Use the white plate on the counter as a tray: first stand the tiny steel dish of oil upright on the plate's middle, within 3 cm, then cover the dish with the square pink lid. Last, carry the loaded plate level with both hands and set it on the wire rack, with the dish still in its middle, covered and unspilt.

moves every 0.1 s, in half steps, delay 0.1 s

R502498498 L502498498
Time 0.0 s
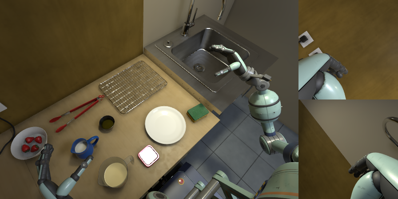C556 R571621381401501487488458590096t515488623i521606624m504606625r487607622e656690317 L449616280520494598598510481096t515512623i521394624m504394625r487393622e516681248

R502494498 L502494498
R502484498e489484509 L502484498e500484502
R502470498e489468507 L502468496e502468502
R502454496e489454509 L502454496e500454502
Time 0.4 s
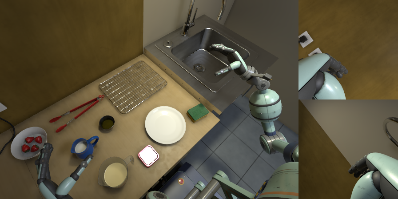C556 R571618382401501487488458590096t515488623i521606624m504606625r487607622e656687317 L449613280520494598598510481096t515512623i521394624m504394625r487393622e516678249

R502446496e489450513 L502446496e496452504
R502444498e489450517 L502444498e494450504
R502450498e489452513 L502450498e498452504
R502458498e489456509 L500456498e502456502
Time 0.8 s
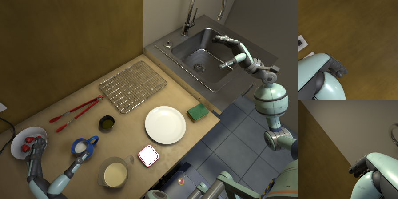C556 R571607381401501487488458590096t515488623i521606624m504606625r487607622e656677318 L449602280520494598598510481096t515512623i521394624m504394625r487393622e515668249

R504458498e489456507 L500458496e502456502
R504458498e489454507 L502458496e502456502
R502456498e489454509 L502456496e502456502
R502456498e489454509 L502456498e502456502
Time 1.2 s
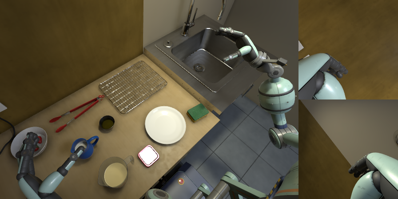C556 R571598382401501487488458590096t515488623i521606624m504606625r487607622e656668318 L449593280520494598598510481096t515512623i521394624m504394625r487393622e515659249

R502456496e489454509 L502454498e502454502
R502458496e489454507 L502456498e502456502
R502462496e490456505 L502462496e506458502
R502476498e490466501 L502476496e510468501
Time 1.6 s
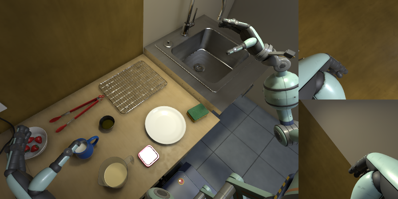C556 R571590381401501487488458590096t515488623i521606624m504606625r487607622e656659318 L449585280520494598598510481096t515512623i521394624m504394625r487393622e515650249

hold
hold
hold
hold
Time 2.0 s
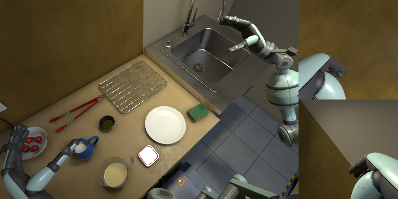C556 R571589381401501487488458590096t515488623i521606624m504606625r487607622e657657316 L449584280520494598598510481096t515512623i521394624m504394625r487393622e516649248

hold
hold
R504496496 Li499500500m500510500r500504501
Li497500500m500534493r500524499
Li495500500m501555471r501557481
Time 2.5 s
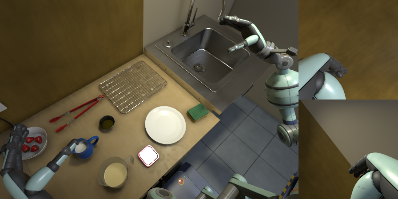C556 R571589381401501487488458590096t515488623i521606624m504606625r487607622e657657317 L449584280520494598598510481096t515512623i520394624m504401625r487396622e516649248

Li495500500m502548457r502559455
Lm502525462r503537450
Lm501507480
Lm500502493r501501489
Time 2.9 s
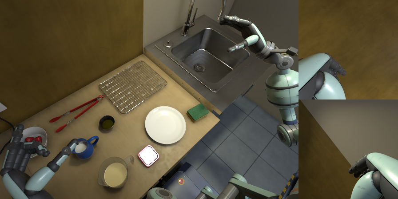C556 R571589381401501487488458590096t515488623i521606624m504606625r487607622e657657317 L449584280520494598598510481072t515512623i515395624m506456581r490460575e516649248

Lm500501495r500500495
Lr500499496
hold
Ri501500500r500494501
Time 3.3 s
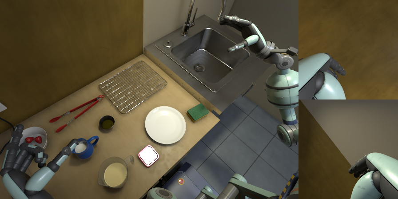C556 R571589381401501487488458590096t515488623i521606624m504606625r487607622e657657317 L449584280520494598598510481072t515512623i515395624m506457575r490460566e516649248

Ri502500500m501500500r500467498
Rm502500500r502439474
Ri502500500m502500500r502446453
Rr505472451
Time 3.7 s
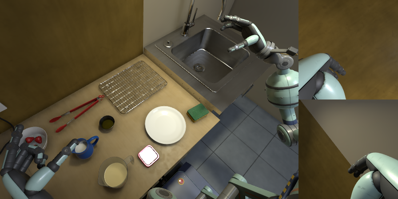C556 R571589381401501487488458590096t515488623i523605624m505606625r486555608e657657317 L449584280520494598598510481072t515512623i515395624m506457574r490460566e516649248

Rr501493474
hold
Rr500500495
Rt500501500i500497501m500499500
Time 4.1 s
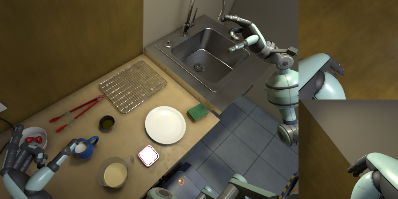C556 R571589381401501487488458590096t515488623i524605624m506606625r490539570e657657317 L449584280520494598598510481072t515512623i515395624m506457574r490460566e516649248

R496502496t500504501i500496501m500496500
R489508493500498498500t500507502i500494502
R473522488498496494500t500503501i500499500m500499500
R455534482497496490500i499500500m500498500
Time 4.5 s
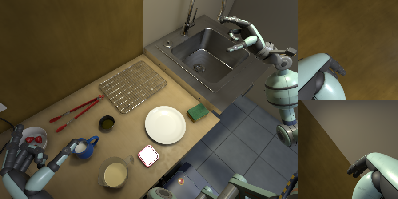C556 R569590381401503486486458590094t515493624i524601626m506603625r490540566e656658316 L449584280520494598598510481072t515512623i515395624m506457574r490460566e516649248

R440546475497496488500t500510502i499496501m500495501r500500499
R430554472497494486500t500521503i500493502m500489501r500500497
R426558470497492486500t500523502i500492501m500490500
R424560470497492486500t500490498i501506498m500504499r500500501
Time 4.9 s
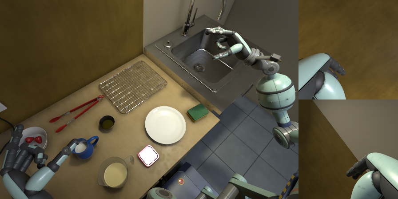C556 R555601376402511482479462590072t515507627i523594628m506595626r490540564e650660315 L449584280520494598598510481072t515512623i515395624m506457574r490460566e516649248

R424560470497494484500
R424558470497494484500
R422558470495494484500
R424560470495494486500
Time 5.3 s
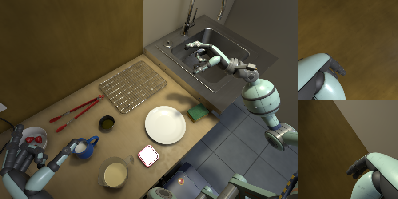C556 R539614370405521477471466589092t515493625i524601626m506601625r490540566e642662313 L449584280520494598598510481072t515512623i515395624m506457574r490460566e516649248

R424560470497492486500e436504499
R424560470497492484500e436502501
R422558470497494484500
R424558472495494486500
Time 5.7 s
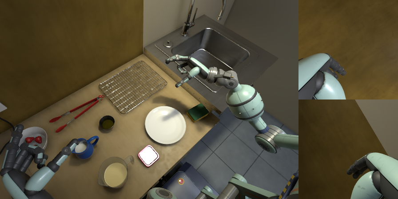C556 R522627364409531471462473588094t515492624i524601625m506601625r490540566e631664311 L449584280520494598598510481072t515512623i515395624m506457574r490460566e516649248

R422558470495494486500e441490511
R424558470497494484500e454482526
R424558470497492484500e453478530
R424558472497492486500e451474534
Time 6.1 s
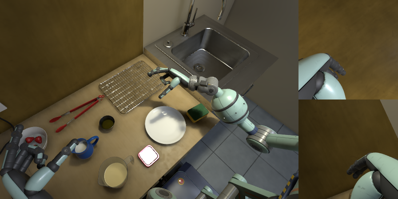C556 R506640358415540466455479587094t515492624i524601625m506601625r490540566e623662313 L449584280520494598598510481072t515512623i515395624m506457574r490460566e516648248

R422560470497494486500e451470540
R422560470497494484500e447466542
R424558472497494484500e440460545
R424556470495494486500e434454543
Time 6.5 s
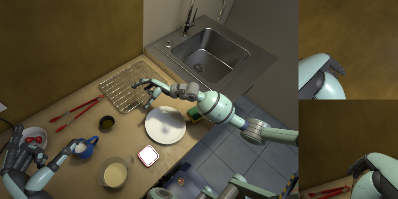C556 R489654352422548460449487585094t515492624i524601625m506601625r490540566e614657320 L449584280520494598598510481072t515512623i515395624m506457574r490460566e516649248

R424558472495494486500e424456528
R424558470497494484500
R428554468497492486500
R438546471497494488500
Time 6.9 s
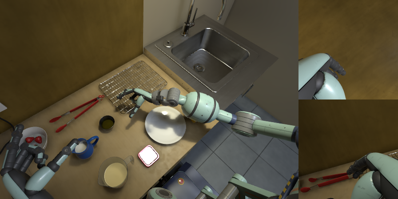C556 R473667346430555455444495583094t515492624i524601625m506601625r490540566e600650322 L449584280520494598598510481072t515512623i515395624m506457574r490460566e516649248

R458532479499496490500
R473520482
R489508489500498496500
hold
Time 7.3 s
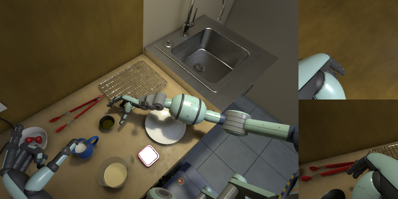C556 R464674342434558453441499581094t515492624i524601625m506601625r490540566e592646320 L449584280520494598598510481072t515512623i515395624m506457574r490460566e516649248

R504496496500500500500
hold
hold
hold
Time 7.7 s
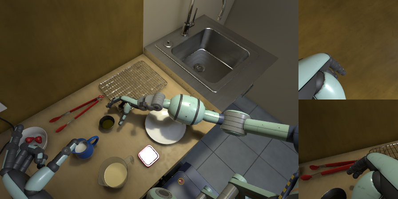C556 R464674342434559452441500581094t515492624i524601625m506601625r490540566e592646320 L449584280520494598598510481072t515512623i515395624m506457574r490460566e516649248

hold
R497504488t500502500i500499500m500499500
R488510479t500505501i500498500m500497500
R479518466t500501500i500499500m500498500e459474491
R477522462t500501500i500499500e456470495
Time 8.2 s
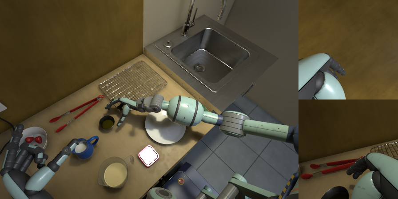C556 R461676339434559452441500581089t515495625i524599626m506599625r490540566e589645319 L449584280520494598598510481072t515512623i515395624m506457574r490460566e516649248

R480520468t500506501i500497501m500497501r500500499e458470495
R486514475t500501500i500497500m500496500r500500501e460472495
R493508481t500503500i500495500m500494500r500500501e468472499
R499504484t500505499i500493499m500492500e472474502
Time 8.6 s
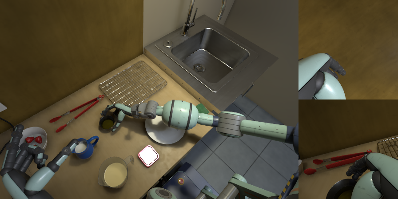C556 R457681335434559452441500581082t515498625i524595626m506595625r490540566e584643318 L449584280520494598598510481072t515512623i515395624m506457574r490460566e516649248

R501500486t500509499i500491499m500490500e476474504
R503498486t500509500i500490500m500490500
Rt500503500i500495500m500495500
Ri500499500m500497500
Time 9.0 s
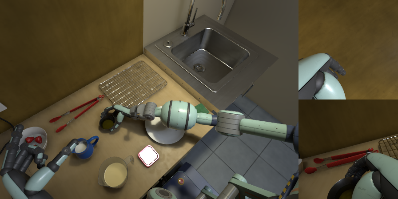C556 R456682335434559453441500581064t515506625i524586625m506584625r490540566e583641318 L449584280520494598598510481072t515512623i515395624m506457574r490460566e516649248

Rt500505500i500498500r500500499
Rt500511500i499495500m500496499r500500497
Rt500515499i499492500m500494499
Rr500500497
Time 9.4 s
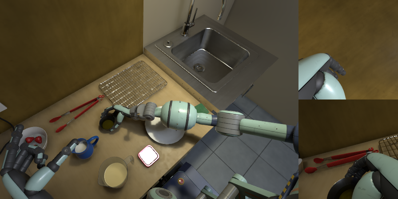C556 R456682335434559453441500581061t515508625i524585625m506583625r490540564e583641318 L449584280520494598598510481072t515512623i515395624m506457574r490460566e516649248

Rt501515499i500491500m500493499r500500497
R509494489m500492499r500500497
Rr500500497
Rm500493499r500500497
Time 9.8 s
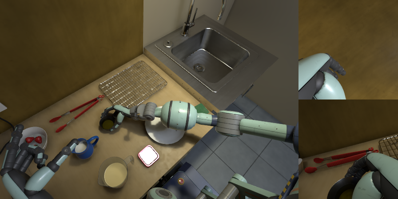C556 R456682335434559453441500581060t515508624i524585625m506583625r490540560e584642318 L449584280520494598598510481072t515512623i515395624m506457574r490460566e516649248

hold
Rr500501497
hold
R507490490
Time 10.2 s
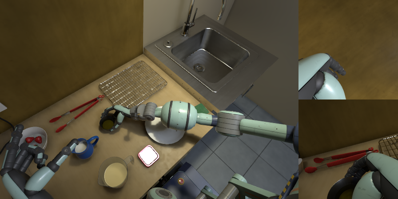C556 R456682335434559453441500581060t515508625i524585625m506583625r490541557e584642318 L449584280520494598598510481072t515512623i515395624m506457574r490460566e516649248

R507486490r500501499e485478511
R507478490e487476515
R507470490e489478515
R513466491
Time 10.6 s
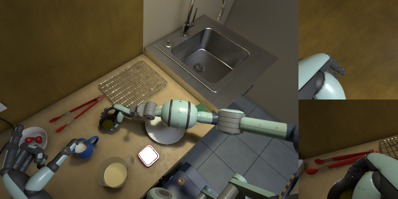C556 R456679334434559453441500581060t515508625i524585625m506583625r490542556e585641320 L449584280520494598598510481072t515512623i515395624m506457574r490460566e516648248

R521464492500500500500
R533466495500502500500
R542470497500506500500
R556478496500508500500
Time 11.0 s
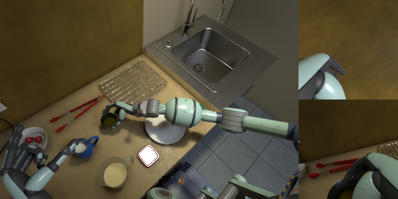C556 R461672335433559455443499582060t515508625i524585625m506583625r490542556e591644322 L449584280520494598598510481072t515512623i515395624m506457574r490460566e516649248

R569484495500508500500
R578492498500510500500
R586496499500512500500e566530503
R589498497500510500500e566528497
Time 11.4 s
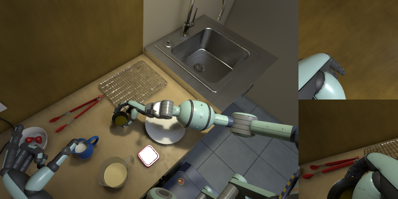C556 R476670335430559460450500587060t515508625i524585625m506583625r490542556e606653321 L449584280520494598598510481072t515512623i515395624m506457574r490460566e516649248

R591500497500510500500e565530487
R589500497500510500500
R587500497500512500500
R588498499500512500500
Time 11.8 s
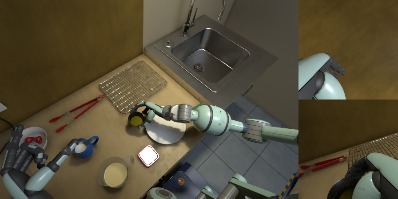C556 R495671336427559466457500590060t515508625i524585625m506583625r490542556e623660317 L449584280520494598598510481072t515512623i515395624m506457574r490460566e516649248

R586498499500510500500
R586500499500510500500
R585502497500510500500
R578506498500510500500e557500488
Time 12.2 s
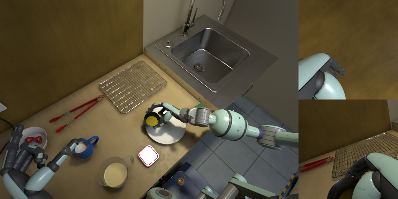C556 R513671336424559472465500594060t515508625i524585625m506583625r490542556e639663312 L449584280520494598598510481072t515512623i515395624m506457574r490460566e516649248

R568510497500510500500e551498490
R554514498500508500500
R542518497500504500500t502515499i499491499r500501500
R528520498500502500500
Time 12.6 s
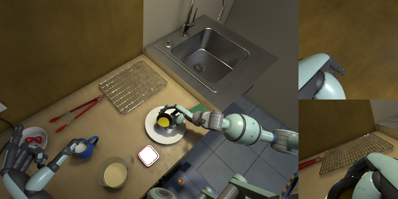C556 R524674336423559476470500595060t515508625i524585625m506583625r490542556e651663308 L449584280520494598598510481072t515512623i515395624m506457574r490460566e516649248

R516518499500502500500
R506516498
R502510498
R502506496
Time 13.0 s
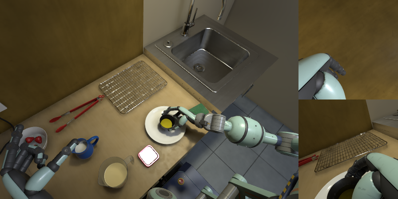C556 R526677337423559476471500596060t515508625i524585625m506582625r490543556e653663306 L449584280520494598598510481072t515512623i515395624m506457574r490460566e516649248

hold
hold
hold
hold
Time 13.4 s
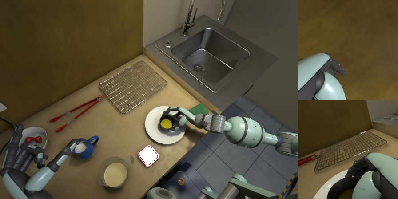C556 R526678336423559476471500596060t515508625i524585625m506582625r490543556e653663306 L449584280520494598598510481072t515512623i515395624m506457574r490460566e516649248

hold
R498504502
R494508504
R496508502
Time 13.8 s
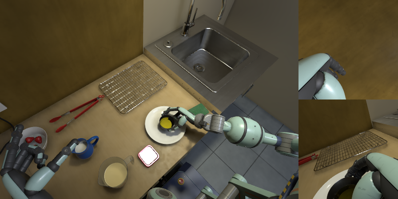C556 R526679337423559476471500596060t516508625i524585625m506582625r490543556e652663306 L449584280520494598598510481072t515512623i515395624m506457574r490460566e516649248

R500508500t501511499i499494500m500495499
R502506498t500504500i500498500m500498500
Rt500499500i500501500m500501500
hold
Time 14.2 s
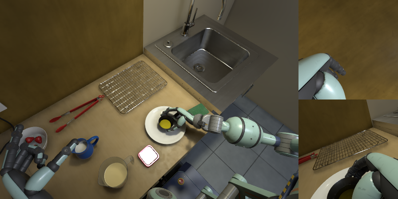C556 R525680337423559476471500596063t515507624i524586625m506583625r490543556e652663306 L449584280520494598598510481072t515512623i515395624m506457574r490460566e516649248

R502496498i500501500m500501500
Rt500499500i500501500m500501500
R502494498t500497500i500503500m500503500
R502488498t500493500i500506500m500508500r500499503
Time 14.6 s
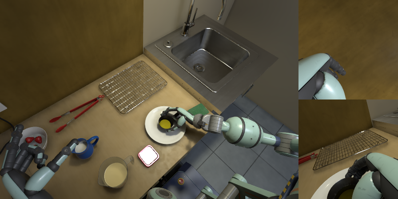C556 R525680337423559476471500596066t515505624i524588625m506585625r490543556e652663306 L449584280520494598598510481072t515512623i515395624m506457574r490460566e516649248

R502482498t500491500i500509500m500511500r500499505
R504472498t500490500i500510500m500512500r500499505
R506462496t500491499i500509500m500511500r500499505
R501456488502496498500t500493499i500508500m500509500r500499505
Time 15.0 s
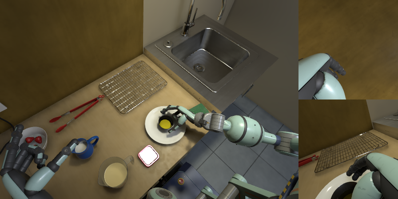C556 R526674337423559476471500596091t515493624i524600625m506599626r490542562e652663307 L449584280520494598598510481072t515512623i515395624m506457574r490460566e516649248

R494458475504490494500r500499504
R485470457505484490500e467488544
R476480442507478487500
R469492433509474485500
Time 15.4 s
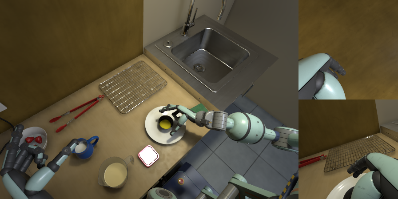C556 R523668329430565471461499592096t515489623i524604625m506604626r490541566e648661313 L449584280520494598598510481072t515512623i515395624m506457574r490460566e516649248

R467498429509472485500
R466506425509472483500
R466508425509472483500
R469510431507474485500
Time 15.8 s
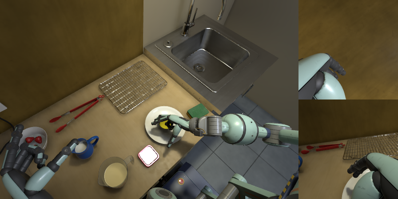C556 R516670314444575463443498582096t515489623i524604625m506604626r490541566e638661316 L449584280520494598598510481072t515512623i515395624m506457574r490460566e516649248

R474510442507476487500
R481510458505484490500e457490517
R488506473502490494500
R495502486
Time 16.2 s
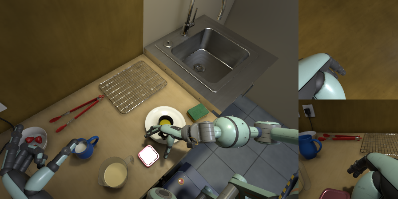C556 R512672305455580460433500575096t515489623i524604625m506604626r490541566e630660318 L449584280520494598598510481072t515512623i515395624m506457574r490460566e516648248

R500500494500498500500
hold
hold
hold
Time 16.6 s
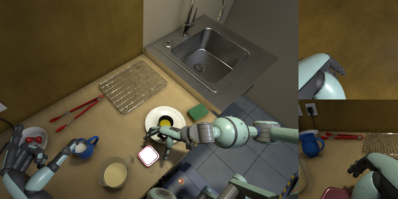C556 R512672305455580460433500574096t515489623i524604625m506604626r490541566e630660318 L449584280520494598598510481072t515512623i515395624m506457574r490460566e516649248

Ri499500500m500498500
Ri497501500m499477497
Rt500499500i494501499m498455483
Ri493501499m500448460
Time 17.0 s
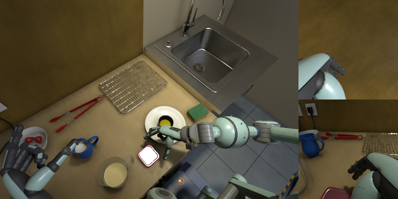C556 R512672305455580460433500574088t515488623i521604625m505579621r490541566e630660318 L449584280520494598598510481072t515512623i515395624m506457574r490460566e516649248

Rm501465455
Rm502486468
hold
hold
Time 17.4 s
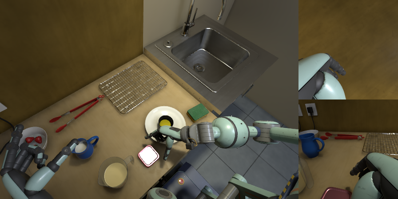C556 R512672305455580460433500574071t515488623i516604624m506544575r490541566e630660318 L449584280520494598598510481072t515512623i515395624m506457574r490460566e516649248

hold
hold
hold
R497508492t500501501i499501500
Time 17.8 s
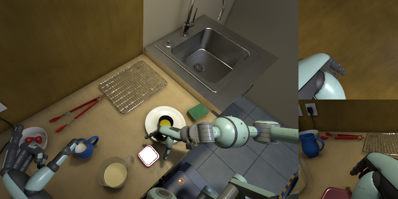C556 R512672305455580460433500574071t515488623i516604624m506544574r490541566e630660318 L449584280520494598598510481072t515512623i515395624m506457574r490460566e516649248

R491520487
R483534481
R480544478t500503501i500496501
R482544479t500506501i500492501
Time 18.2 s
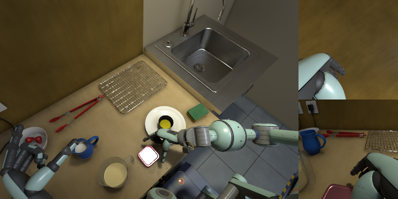C556 R509678302455580459433500574069t515490623i515603624m506544574r490541566e628662314 L449584280520494598598510481072t515512623i515395624m506457574r490460566e516649248

R487536483t500509501i500492501
R495524490t500511500i500494500
R500516496i500495500
R500508498t500498500i500496501m500500499
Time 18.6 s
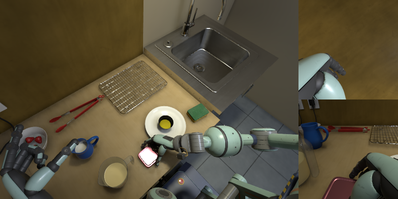C556 R507684299455580460433500574053t515501625i515595625m506544574r490541566e628663311 L449584280520494598598510481072t515512623i515395624m506457574r490460566e516649248

R500504498t500500501i500491502m500500497r500500498
R502502498t500505502i500491502r500500497
Rm500500497
Ri500494500m500500497r500500497
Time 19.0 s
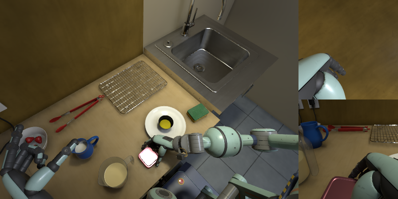C556 R507685300455580460433500574055t515497626i515591627m506544571r490541563e628664311 L449584280520494598598510481072t515512623i515395624m506457574r490460566e516649248

Rm500500497r500500497
Rm500500497
Rm500500497r500500497
hold
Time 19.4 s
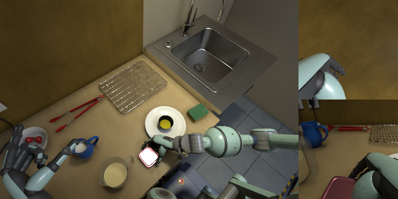C556 R507685300455580460433500574055t516498626i515591626m506544567r490541560e628664311 L449584280520494598598510481072t515512623i515395624m506457574r490460566e516649248

Rm500500497r500501497
hold
Rt499506501m500500497
Ri500493501m500501498r500501499
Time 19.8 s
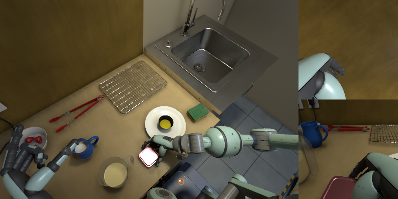C556 R507685300455580460433500574055t515498626i515591626m506544564r490542557e628663311 L449584280520494598598510481072t515512623i515395624m506457574r490460566e516649248

hold
hold
hold
hold
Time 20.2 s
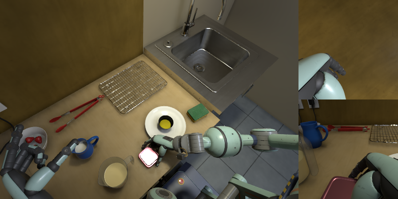C556 R507685300455580460433500574055t515497626i515591626m506545563r490542556e628663311 L449584280520494598598510481072t515512623i515395624m506457574r490460566e516649248

hold
hold
hold
hold
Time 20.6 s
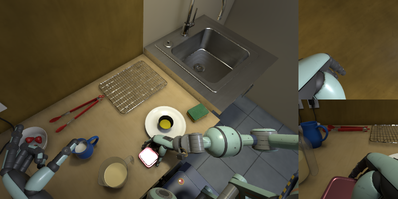C556 R507685300455580460433500574055t515497626i515591626m506545563r490542556e628664311 L449584280520494598598510481072t515512623i515395624m506457574r490460566e516649248

hold
hold
hold
hold
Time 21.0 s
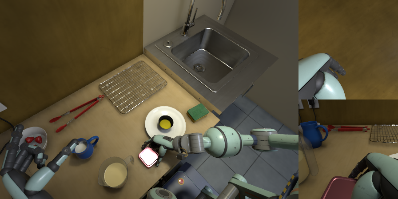C556 R507685300455580460433500574055t515497626i515591626m506545563r490542556e628664311 L449584280520494598598510481072t515512623i515395624m506457574r490460566e516649248

Rt498507501i501493500r500501499
hold
hold
hold
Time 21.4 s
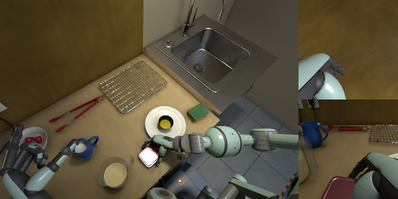C556 R507685300455580460433500574055t515498626i516591626m506545563r490543555e628664311 L449584280520494598598510481072t515512623i515395624m506457574r490460566e516649248

hold
hold
hold
hold
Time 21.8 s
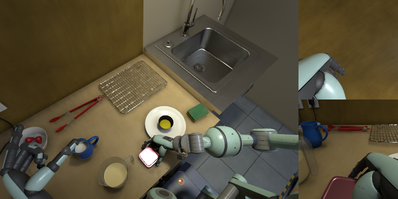C556 R507685300455580459433500574055t515498626i516591626m506545563r490543555e628663311 L449584280520494598598510481072t515512623i515395624m506457574r490460566e516649248

hold
hold
Rt500508501
hold
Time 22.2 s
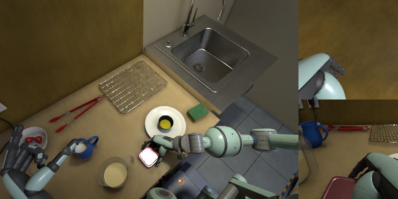C556 R507685300455580459433500574055t515498626i516591626m506545563r490543555e628663311 L449584280520494598598510481072t515512623i515395624m506457574r490460566e516649248

R502492498
R502484498i500492501
R500468498
R502454498
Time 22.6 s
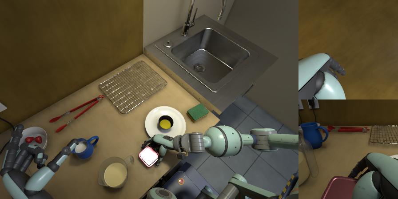C556 R507682300455580460433500574054t515498626i516591626m506545563r490543555e627663311 L449584280520494598598510481072t515512623i515395624m506457574r490460566e516649248

R508446507500502500500e482486525
R515448519500508500500e488486527
R525456540500514500500
R536468555500520500500
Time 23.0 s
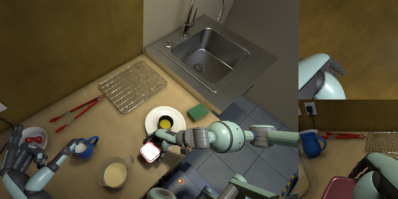C556 R509672304453580462437500578055t515498626i516591626m506545563r490543555e627661315 L449584280520494598598510481072t515512623i515395624m506457574r490460566e516649248

R543480570500524500500
R546488578500528500500
R546494582502528500500
R548498582502530500500e529490518
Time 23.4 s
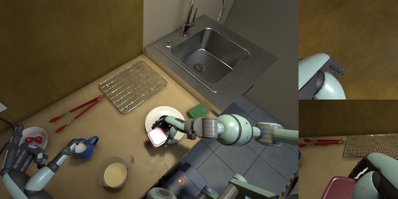C556 R518669321447580471453500588055t515498626i516591626m506545563r490543555e635661317 L449584280520494598598510481072t515512623i515395624m506457574r490460566e516649248

R544502576500528500500e525490518
R539506565500524500500e517492509
R528512548500516500500
R520514530502510500500
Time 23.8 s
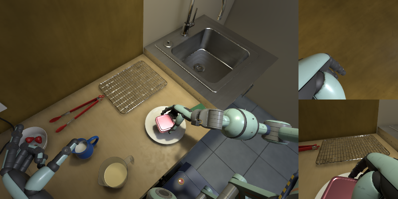C556 R526670335443580481468500595055t515498626i516591626m506545563r490543555e642659318 L449583280520494598598510481072t515512623i515395624m506457574r490460566e516648248

R511512513500506498500
R504508502
Rt501507501i499492500
R500502498502500500500
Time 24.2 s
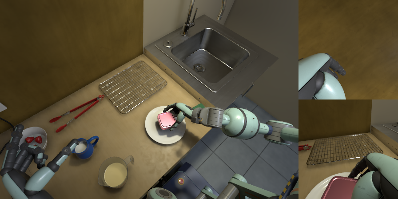C556 R527673338443580482471500596055t515498626i515591626m506545563r490543555e643660318 L449584280520494598598510481072t515512623i515395624m506457574r490460566e516649248

hold
hold
hold
hold
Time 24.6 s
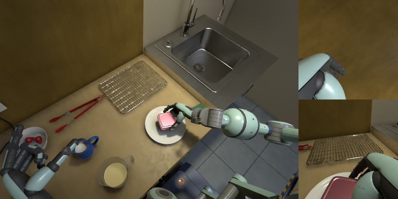C556 R527673338443580483471500596055t515498626i514591626m506545563r490543555e643660318 L449584280520494598598510481072t515512623i515395624m506457574r490460566e516649248

hold
R500500496
R498504496
R498508496
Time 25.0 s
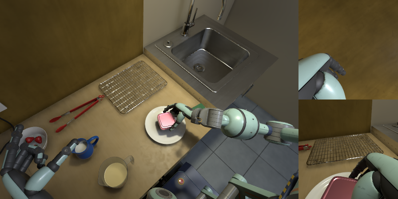C556 R526673337443580483471500596055t515498626i514591626m506545563r490543555e643660317 L449584280520494598598510481072t515512623i515395624m506457574r490460566e516649248

R500510498
R502510498
R502510498t499508501i501492501
R502510498
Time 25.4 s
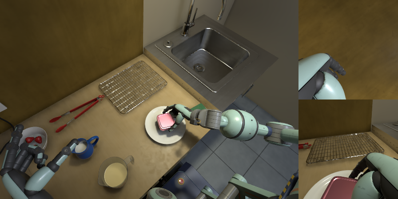C556 R526676337443580483471500596055t515498626i514591626m506545563r490543555e643660316 L449584280520494598598510481072t515512623i515395624m506457574r490460566e516649248

R502510498
R502510498
R502510498
hold
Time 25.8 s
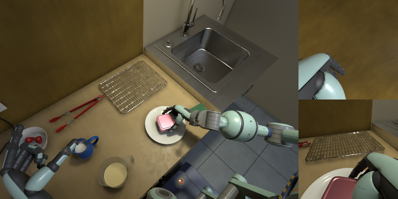C556 R526678337443580483471500596054t514498625i515591626m506545563r490543555e644661316 L449584280520494598598510481072t515512623i515395624m506457574r490460566e516649248

hold
R502498498
hold
hold
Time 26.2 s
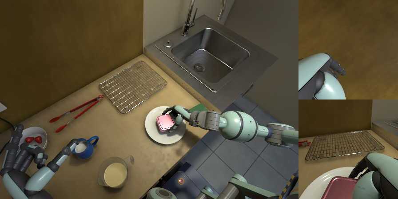C556 R526678337443580483471500596054t514498625i515591626m506545563r490543555e644661315 L449584280520494598598510481072t515512623i515395624m506457574r490460566e516649248

hold
hold
hold
hold
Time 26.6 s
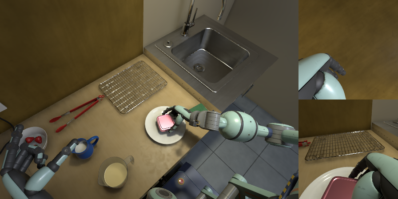C556 R526678337443580483471500596054t514498625i515591626m506545563r490543555e644661315 L449584280520494598598510481072t515512623i515395624m506457574r490460566e516649248

hold
hold
hold
hold
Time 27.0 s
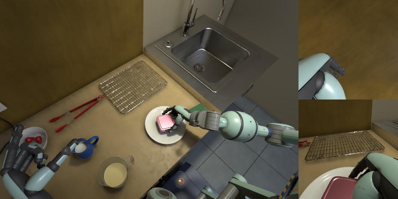C556 R526678337443580483471500596054t514498625i515591626m506545563r490543555e644661316 L449584280520494598598510481072t515512623i515395624m506457574r490460566e516649248

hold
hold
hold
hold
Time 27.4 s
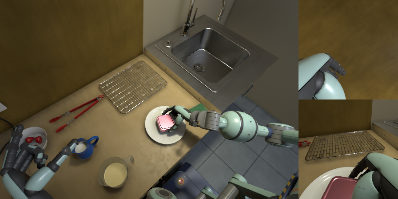C556 R526678337443580483471500596054t514498625i515591626m506545563r490543555e644661316 L449584280520494598598510481072t515512623i515395624m506457574r490460566e516649248

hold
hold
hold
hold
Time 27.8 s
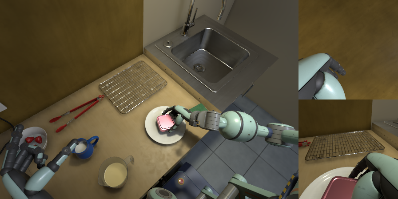C556 R526678337443580483471500596054t514498625i515591626m506545563r490543555e644661316 L449584280520494598598510481072t515512623i515395624m506457574r490460566e516649248

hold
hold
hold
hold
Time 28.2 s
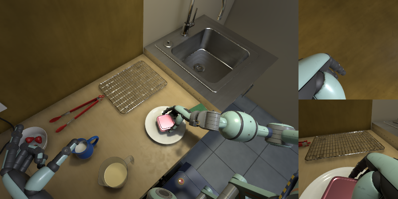C556 R526678337443580483471500596054t514498625i515591626m506545563r490543555e644661316 L449584280520494598598510481072t515512623i515395624m506457574r490460566e516649248

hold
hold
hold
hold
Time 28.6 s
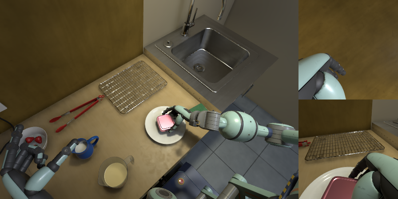C556 R526678337443580483471500596054t514498625i515591626m506545563r490543555e644661315 L449584280520494598598510481072t515512623i515395624m506457574r490460566e516649248

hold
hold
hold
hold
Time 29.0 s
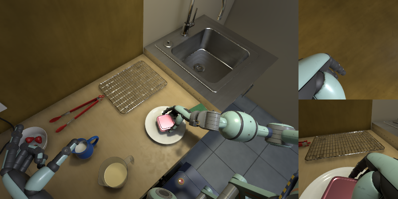C556 R526678337443580483471500596054t514498625i515591626m506545563r490543555e644661315 L449584280520494598598510481072t515512623i515395624m506457574r490460566e516649248

R502500498t501506501i500493500 L504502500498498498500t500499501i500507502e500502496
Rt500502500i500497500 L510508507494498494500t500496502i500510502e503510490
Rt500499500i500501500 L517516517487496489500t500492501i500512501e505516482
L522524526481494484500t500490501i500511500e508520477
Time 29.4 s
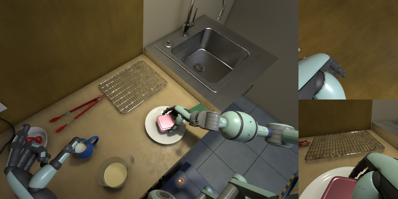C556 R526679337443580483471500596056t515497625i515592626m506545563r490543555e644661315 L450586282518498598598505482062t515508624i515405626m506457574r490460566e517651246

R500496498i500501500 L529534534477492480500t500490500i500510500e509524467
R502494496t500499500i500501500 L535542539474492478500t500490500i500504500e505526462
R502488496t500498500i500503501 L541548541472490478500t500493500i500501500e499524460
R502480498t500497499i500503500 L545550540472490478500t500489500i501513499m500500499r500500499e493520459
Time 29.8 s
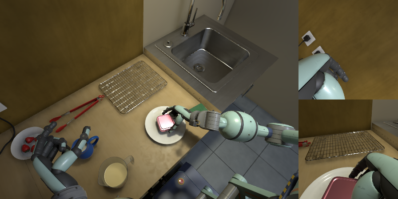C556 R526677337443580483471500596059t514495625i515595626m506545563r490543555e644661316 L457595291513513598599488489046t515495624i515413626m506457574r490460566e518656238

R502466500t500497499i500506499m500499504r500498504 L551554540472490478500t500499500i500501500m500499500r499500500e487518457
R502452500498500500500t501499500i501502499m500499511r500497511 L555558540471490480500t500498500i500499500r500500501e478512454
R508448505494498500500t500503500i500500499 L559564539471488480500r500500501e474508454
R511452511492496501500t500507500i500496499 L563568537473488480500e471502458
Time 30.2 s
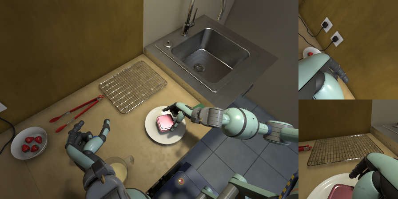C556 R527669338443580481471501596060t515494625i515594627m506544572r490540564e642659319 L468608300509532595596471501041t515491624i515416625m506456574r490460566e515660228

R519464518488494501500t500509499i500496498m500500502 L569572536475488482500e471498462
R524478524484494501500t500509499i500497498 L574574532475490484500e468494471
R528488526480492498500t500509500i500496499 L576574528477490484500e470492480
R530496528480492498500t500504500i500496500 L578576524481490486500e475490486
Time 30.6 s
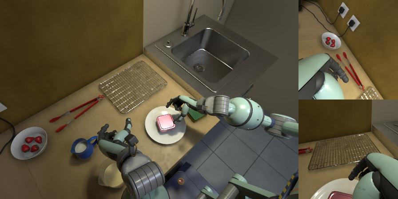C556 R531664342444577470466512593045t515506624i515589625m506544574r490540566e646655325 L482625306505547588591461515040t515491625i515415625m506456574r490460566e510659220

R530500530480490500500t500502500i500497500 L581578520483490489500e498500496
R530506528480490500500t500506500i500494500m500500498r500500498 L583578517485490491500e508504503
R530508528480492500500t500502500i500498500m500500501r500499500 L583574513489490493500e524510506
R530514528480492500500t500504500i500495500m499500500r500500499 L584576509488490495500e540516505
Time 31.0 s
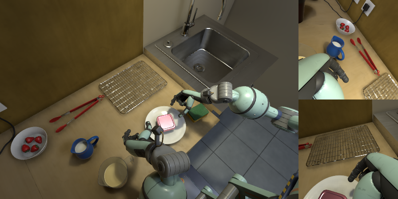C556 R537665348446572455460525588038t515511624i515583625m506544573r490540565e652650330 L499642310502556583586457527040t515491624i515415625m506456574r490460566e512661218

R530518528480492500500t500498500i500501500m500500501r500500501 L584576505490490495500e554522504
R530522528480492500500 L584574503494490498500e556522498
R528522524482492501500t500498500 L588576499496490498500e559522493
R524520522484494499500 L587574497496492500500e569522489
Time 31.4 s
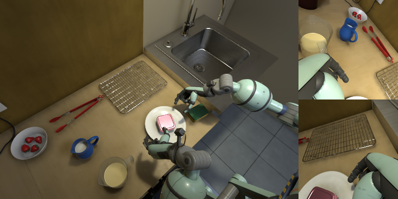C556 R543669354449564442455537581039t515509624i515584625m506544574r490540566e657646332 L516658311497560580583457535040t515491625i515415625m506456574r490460566e524666217

R517514513488496499500 L577566494498492500500
R511510507494496500500 L567556495500492500500
R506504502498498500500 L548540496
R504502500 L530526496500498500500
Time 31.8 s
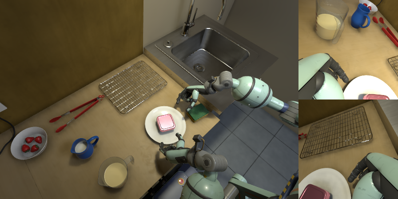C556 R545671356451561437453542577039t515509624i515584625m506544574r490540566e658645332 L530670310493561579581457540040t515491624i515415625m506456574r490460566e536669213

L514512495
hold
hold
hold
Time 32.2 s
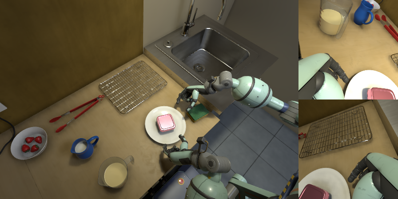C556 R545671356451561437453542577039t515509624i515584625m506544574r490540566e658645332 L531672310493561579581457540040t515491624i515415625m506456574r490460566e537670212

hold
hold
L502498498
hold
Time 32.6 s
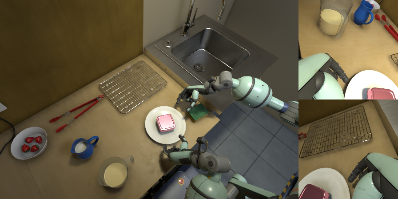C556 R545671356451561437453542578039t515509624i515584625m506544574r490540566e658645332 L531672310493561579581457540040t515491624i515415625m506456574r490460566e537670212

hold
R500506498t500504500i500496500 L502506498t500497500i500503500
R500514498t500505500i500495500 L502514498t500495500i500505500
R498524498t500505500i500495500 L500526498
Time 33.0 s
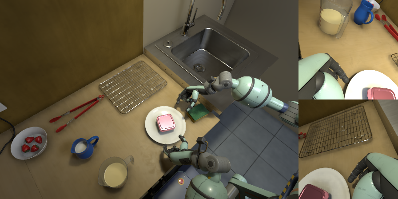C556 R545673356451561437453542577035t515512624i515581625m506544574r490540566e658646332 L531673310493561579581457540037t515489625i515418625m506456574r490460566e538670211

R498528500t500504500i500495500 L500534498t500496500i500505500
R496532500t500503500 L498538498t500497500i500504500e488498495
R496532498t500503500i500496500 L498536500500500502500t500497500i500505500e486498499
R494526496t501504500i500496500 L500530504t500496500i500505500
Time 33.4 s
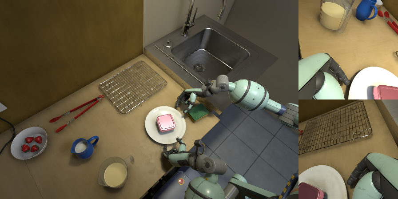C556 R544680356451561437453542577028t515516624i515576625m506544574r490540566e656648330 L531681310492561579581458540030t515484625i515424625m506456574r490460566e537670208

R495518492504500502500t501504500 L501520508500500504500t500496500
R493510487506500504500t500501500 L501510512498500506500t500496500
R491508483508500505500t500502500i500497500m500500498r500500498 L501506514495500508500i500503500m500501499r500500499
R493506483510500507500t500502500i500498500m499500500r499500500 L501504516495500512500t500499500i500501500m500501500r500500499
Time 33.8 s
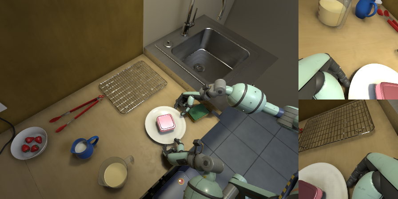C556 R542683354450562439452539579024t515519624i515573625m506544574r490540566e656650328 L531684312490562578583461541023t515480625i515427626m506456574r490460566e537670210

R495504484513500507500i500498500r500500501 L503504514493500513500t500497500i500503500r500500499
R495502486513500507500t500503500i500497500m500500499r500500499 L503502512493500513500t500495500i500501500r500500501
R497500488511500507500r500500498 L503500510495500512500i500501500r500500501
R496500494i500496499m500500498r500500497 L500500504497500508500t500495500
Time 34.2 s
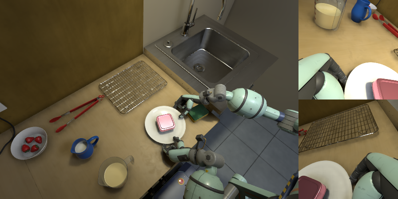C556 R540684352447564445450529582021t515522624i515573626m506544572r490540565e657652325 L530685315484564575585471543020t515476625i515426626m506457574r490460566e538669214

Rm500500498 Lt500498499i501506499r500500499
R500498498500500502500 Lm500499498r500500498
Lm500500497r500500497
hold
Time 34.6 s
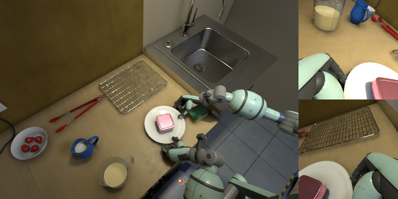C556 R540684352446564446450528582019t515523624i515571625m506544571r490540563e657652325 L530686315483565574586472543017t516474624i515428625m506456572r490460564e538669215

Rr500501499 Lm500500498
Lr500499499
hold
R500496496 L500496498
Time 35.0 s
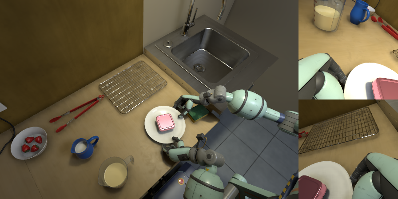C556 R540684352446564445450528582019t515523624i515571625m506544571r490541562e657652325 L530686315483565574586472543017t516474624i515428625m506456570r490459563e538669215

R500492496 L500494500
R500488498 L500488500
R498484500t500501500i501496500 L500482502
R496478504500502500500 L496478506500502500500e484494523
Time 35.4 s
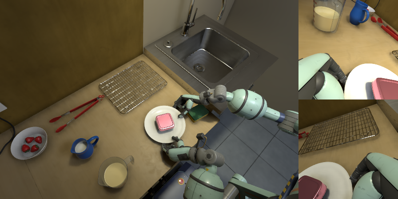C556 R540683353446564445450528582020t516523624i514572625m506544571r490541562e657652325 L530684315483565575586472543017t516474624i515428625m506456570r490459563e538669215

R493472508 L493474511e480492527
R491468513502504500500t499502499i501494499 L486470519502504500500
R486468521 L480466525502506500500
R480470530500506502500 L471468534500508502500
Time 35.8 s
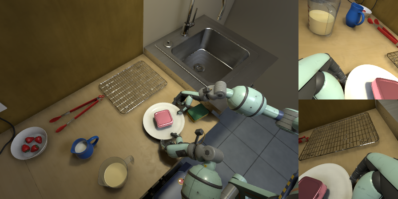C556 R537677356445565447452528583019t516524624i514572625m506543570r490541562e654651328 L526679319485564575587472541017t517474624i515428625m506456570r490459563e535668219

R473474538500508502500 L465474543500508502500
R468480546500508500500 L456480553500510500500e464478547
R466484553500510500500t499501500 L451484558500510500500e460474551
R462488555502510500500 L447488562500510502500e460472551
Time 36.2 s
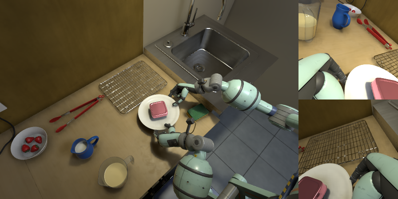C556 R531673366442564450457528586018t517524624i514572625m506543570r490541562e645650332 L517675330490565576589472536017t517474624i515428625m506456570r490459563e529664227

R462494555502512500500 L447492562500512502500e464472549
R462496555502512500500 L447494562500512500500e464468547
R461496557502512502500 L447494564502512500500e466466550
R461496557502510502500 L447494564502512502500e468462552
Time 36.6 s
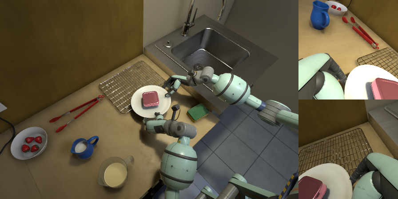C556 R522673379438564455465528589018t517525624i514572625m506543570r490541562e634648335 L506674344496564576592472528017t517474624i515428625m506456570r490459563e522659235

R462498555502510500500 L445496564500512502500e468460552
R462496555502512500500 L447496562500512502500e472456554
R462498553502512500500 L447498560500510500500e474454554
R464502551502512500500 L451500558500510500500e468446556
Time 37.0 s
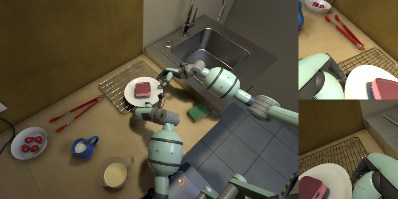C556 R513673391435564460471528592018t517525624i514572625m506543570r490541562e622644338 L494675358502565576594472521017t517474624i515428625m506456570r490459563e516652244

R466506548502510500500 L453504557500510502500e464438555
R471508542502508502500 L456506549502510502500e470440552
R475508534502508502500 L463508539502508500500e478442546
R482510525500506500500 L474510528500506500500e487450543
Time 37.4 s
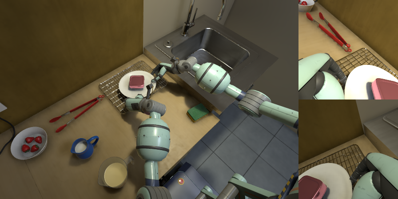C556 R506675401432564464477528593018t517525624i514571625m506543570r490541562e611638340 L485677369507564576595472515017t517474624i515428625m506456570r490459563e510642252

R489510515502504500500 L482508521500504502500e495456540
R495510508502504500500 L491510511500504502500e501466532
R500506500 L496506504e502472526
R504502496 L500504496e502478522
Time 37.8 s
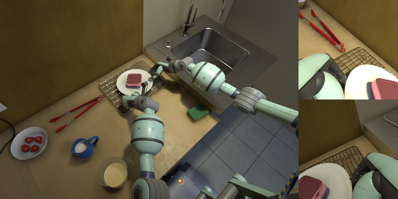C556 R504678405431564466479528594017t517525624i514571625m506543570r490541562e606636340 L482680373509564576595472513017t516474624i515428625m506456570r490459563e508637255

R504502494 L502502494e502480520
Le504482520
hold
hold
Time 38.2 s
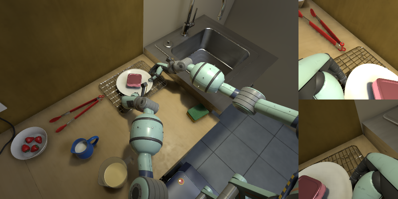C556 R504679405431564466479528594017t516525624i515570625m506543570r490541562e605636340 L482681373509564576595472513016t516474624i515429625m506456570r490459563e507636255

hold
hold
hold
Rt499500500i501497500 L504498496i500502500
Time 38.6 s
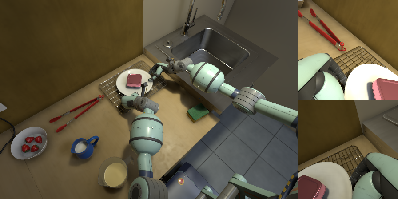C556 R504679405431564466480528594017t516525624i515570625m506543570r490541562e605636340 L482681373509564576595472513016t516474624i515429625m506456570r490459563e507636255

R507496492t499497500i501500500m500500501r500499502 Lt499503501i500499500m500500501r500501501e504480520
R509496493498500500500t499494500i500504500m500500502r500499503 L502498494500498496500t499507501i500497500m500500502r500501503
R510494495494500500500t499493501i500506500r500499504 L501496492503496492500t499508501i500496500m500500503r500501503e499480516
R512492499488500499500i500505500m500500502 L501496488503494488500t500506500
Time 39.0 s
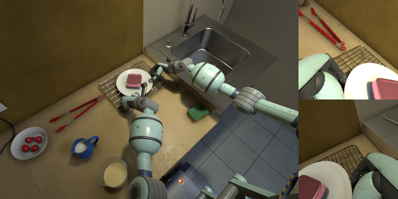C556 R504679405432564465480530593023t515520624i515574625m506543572r490540565e605635340 L482681372509564577594469514024t515480625i515425625m506457572r490460565e505635255

R516490501482500497500m500500502r500500501 L497490484503492484500m500500502r500500501
R520488504484500497500 L498490480501488484500
R522486504488500497500 L498488480501488488500
R522478502492500497500 L501480482501490492500
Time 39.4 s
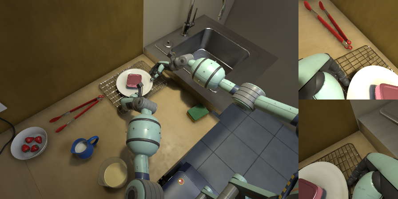C556 R507678406433561458480540589027t515517625i515576625m506543574r490540566e603631342 L481679370510561578589460520028t515482624i515424625m506457574r490460566e503635253

R518464501494500500500 L501470484502492494500
R514450497 L501456484
R513440491 L503444484500498500500
R517434485 L508434481e484480505
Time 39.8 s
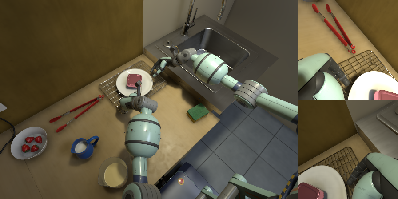C556 R509670407433560456480542588027t515517625i515576625m506543574r490540566e607630344 L481671367508560579587457523028t515483624i515424625m506457574r490460566e501635251

R522432480t501499499i500501500 L512434473t500501500i500499500e480482498
R530436470t501496499i500504500 L515438461t500505500i500495500e479490488
R535442463500500500500t500493500i500506500 L518444453t500507500i500494500e481496484
R533454466 L517456457
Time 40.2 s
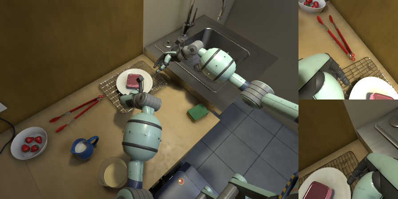C556 R514657402433561457481542589033t515514624i515580625m506543574r490540566e616633346 L484658360508561579588458523034t515487624i515419625m506457574r490460566e496635247

R526466474t500497500 L515466467
R515484485 L507482483
R506494494 L503494492
hold
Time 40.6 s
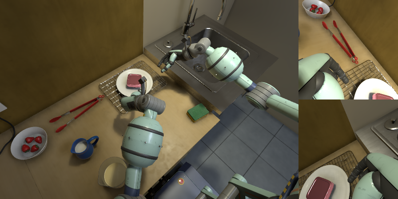C556 R518653399433561457481542589037t515511624i515582625m506543574r490540566e620634346 L485654356508561579588458523037t515489624i515418625m506457574r490460566e494635244

R502496498500500500500
R502496496
hold
L504498496
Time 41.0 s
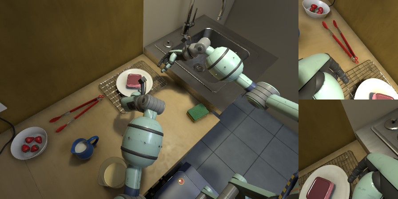C556 R517653399433561456481542589037t515511624i515582625m506543574r490540566e620634346 L485654356508561579588458523037t515489624i515418625m506457574r490460566e494635244

hold
L504498498
hold
hold
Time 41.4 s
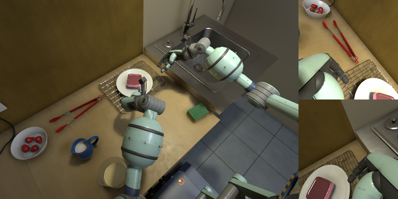C556 R517653399434561456481542589037t515511624i515582625m506543574r490540566e620634346 L486654356508561579588458523037t515489624i515418625m506457574r490460566e494635244

hold
hold
hold
hold
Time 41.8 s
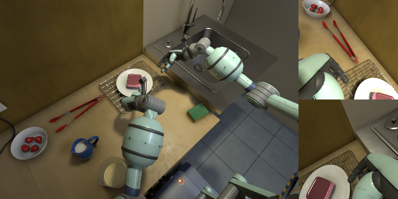C556 R517653399434561456481542589037t515511624i515582625m506543574r490540566e620634346 L486654356508561579588458523037t515489624i515418625m506457574r490460566e494635244

hold
hold
hold
hold
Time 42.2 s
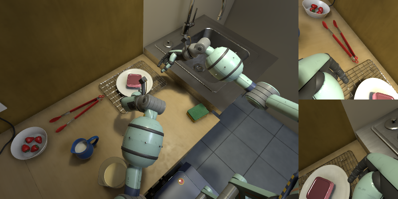C556 R517653399434561456481542589037t515511624i515582625m506543574r490540566e620634346 L486654356508561579588458523037t515489624i515418625m506457574r490460566e494635244

hold
hold
hold
hold
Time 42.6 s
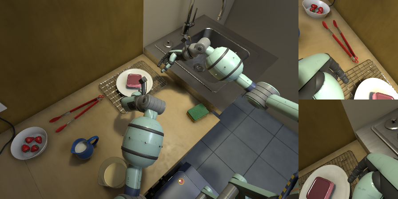C556 R517653399434561456481542589037t515511624i515582625m506543574r490540566e620634346 L486654356508561579588458523037t515489624i515418625m506457574r490460566e494635244

hold
hold
hold
hold
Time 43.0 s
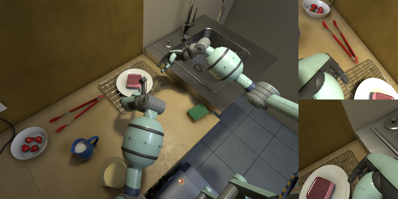C556 R517653399434561456481542589037t515511624i515582625m506543574r490540566e620634346 L486654356508561579588458523037t515489624i515418625m506457574r490460566e494635244

done
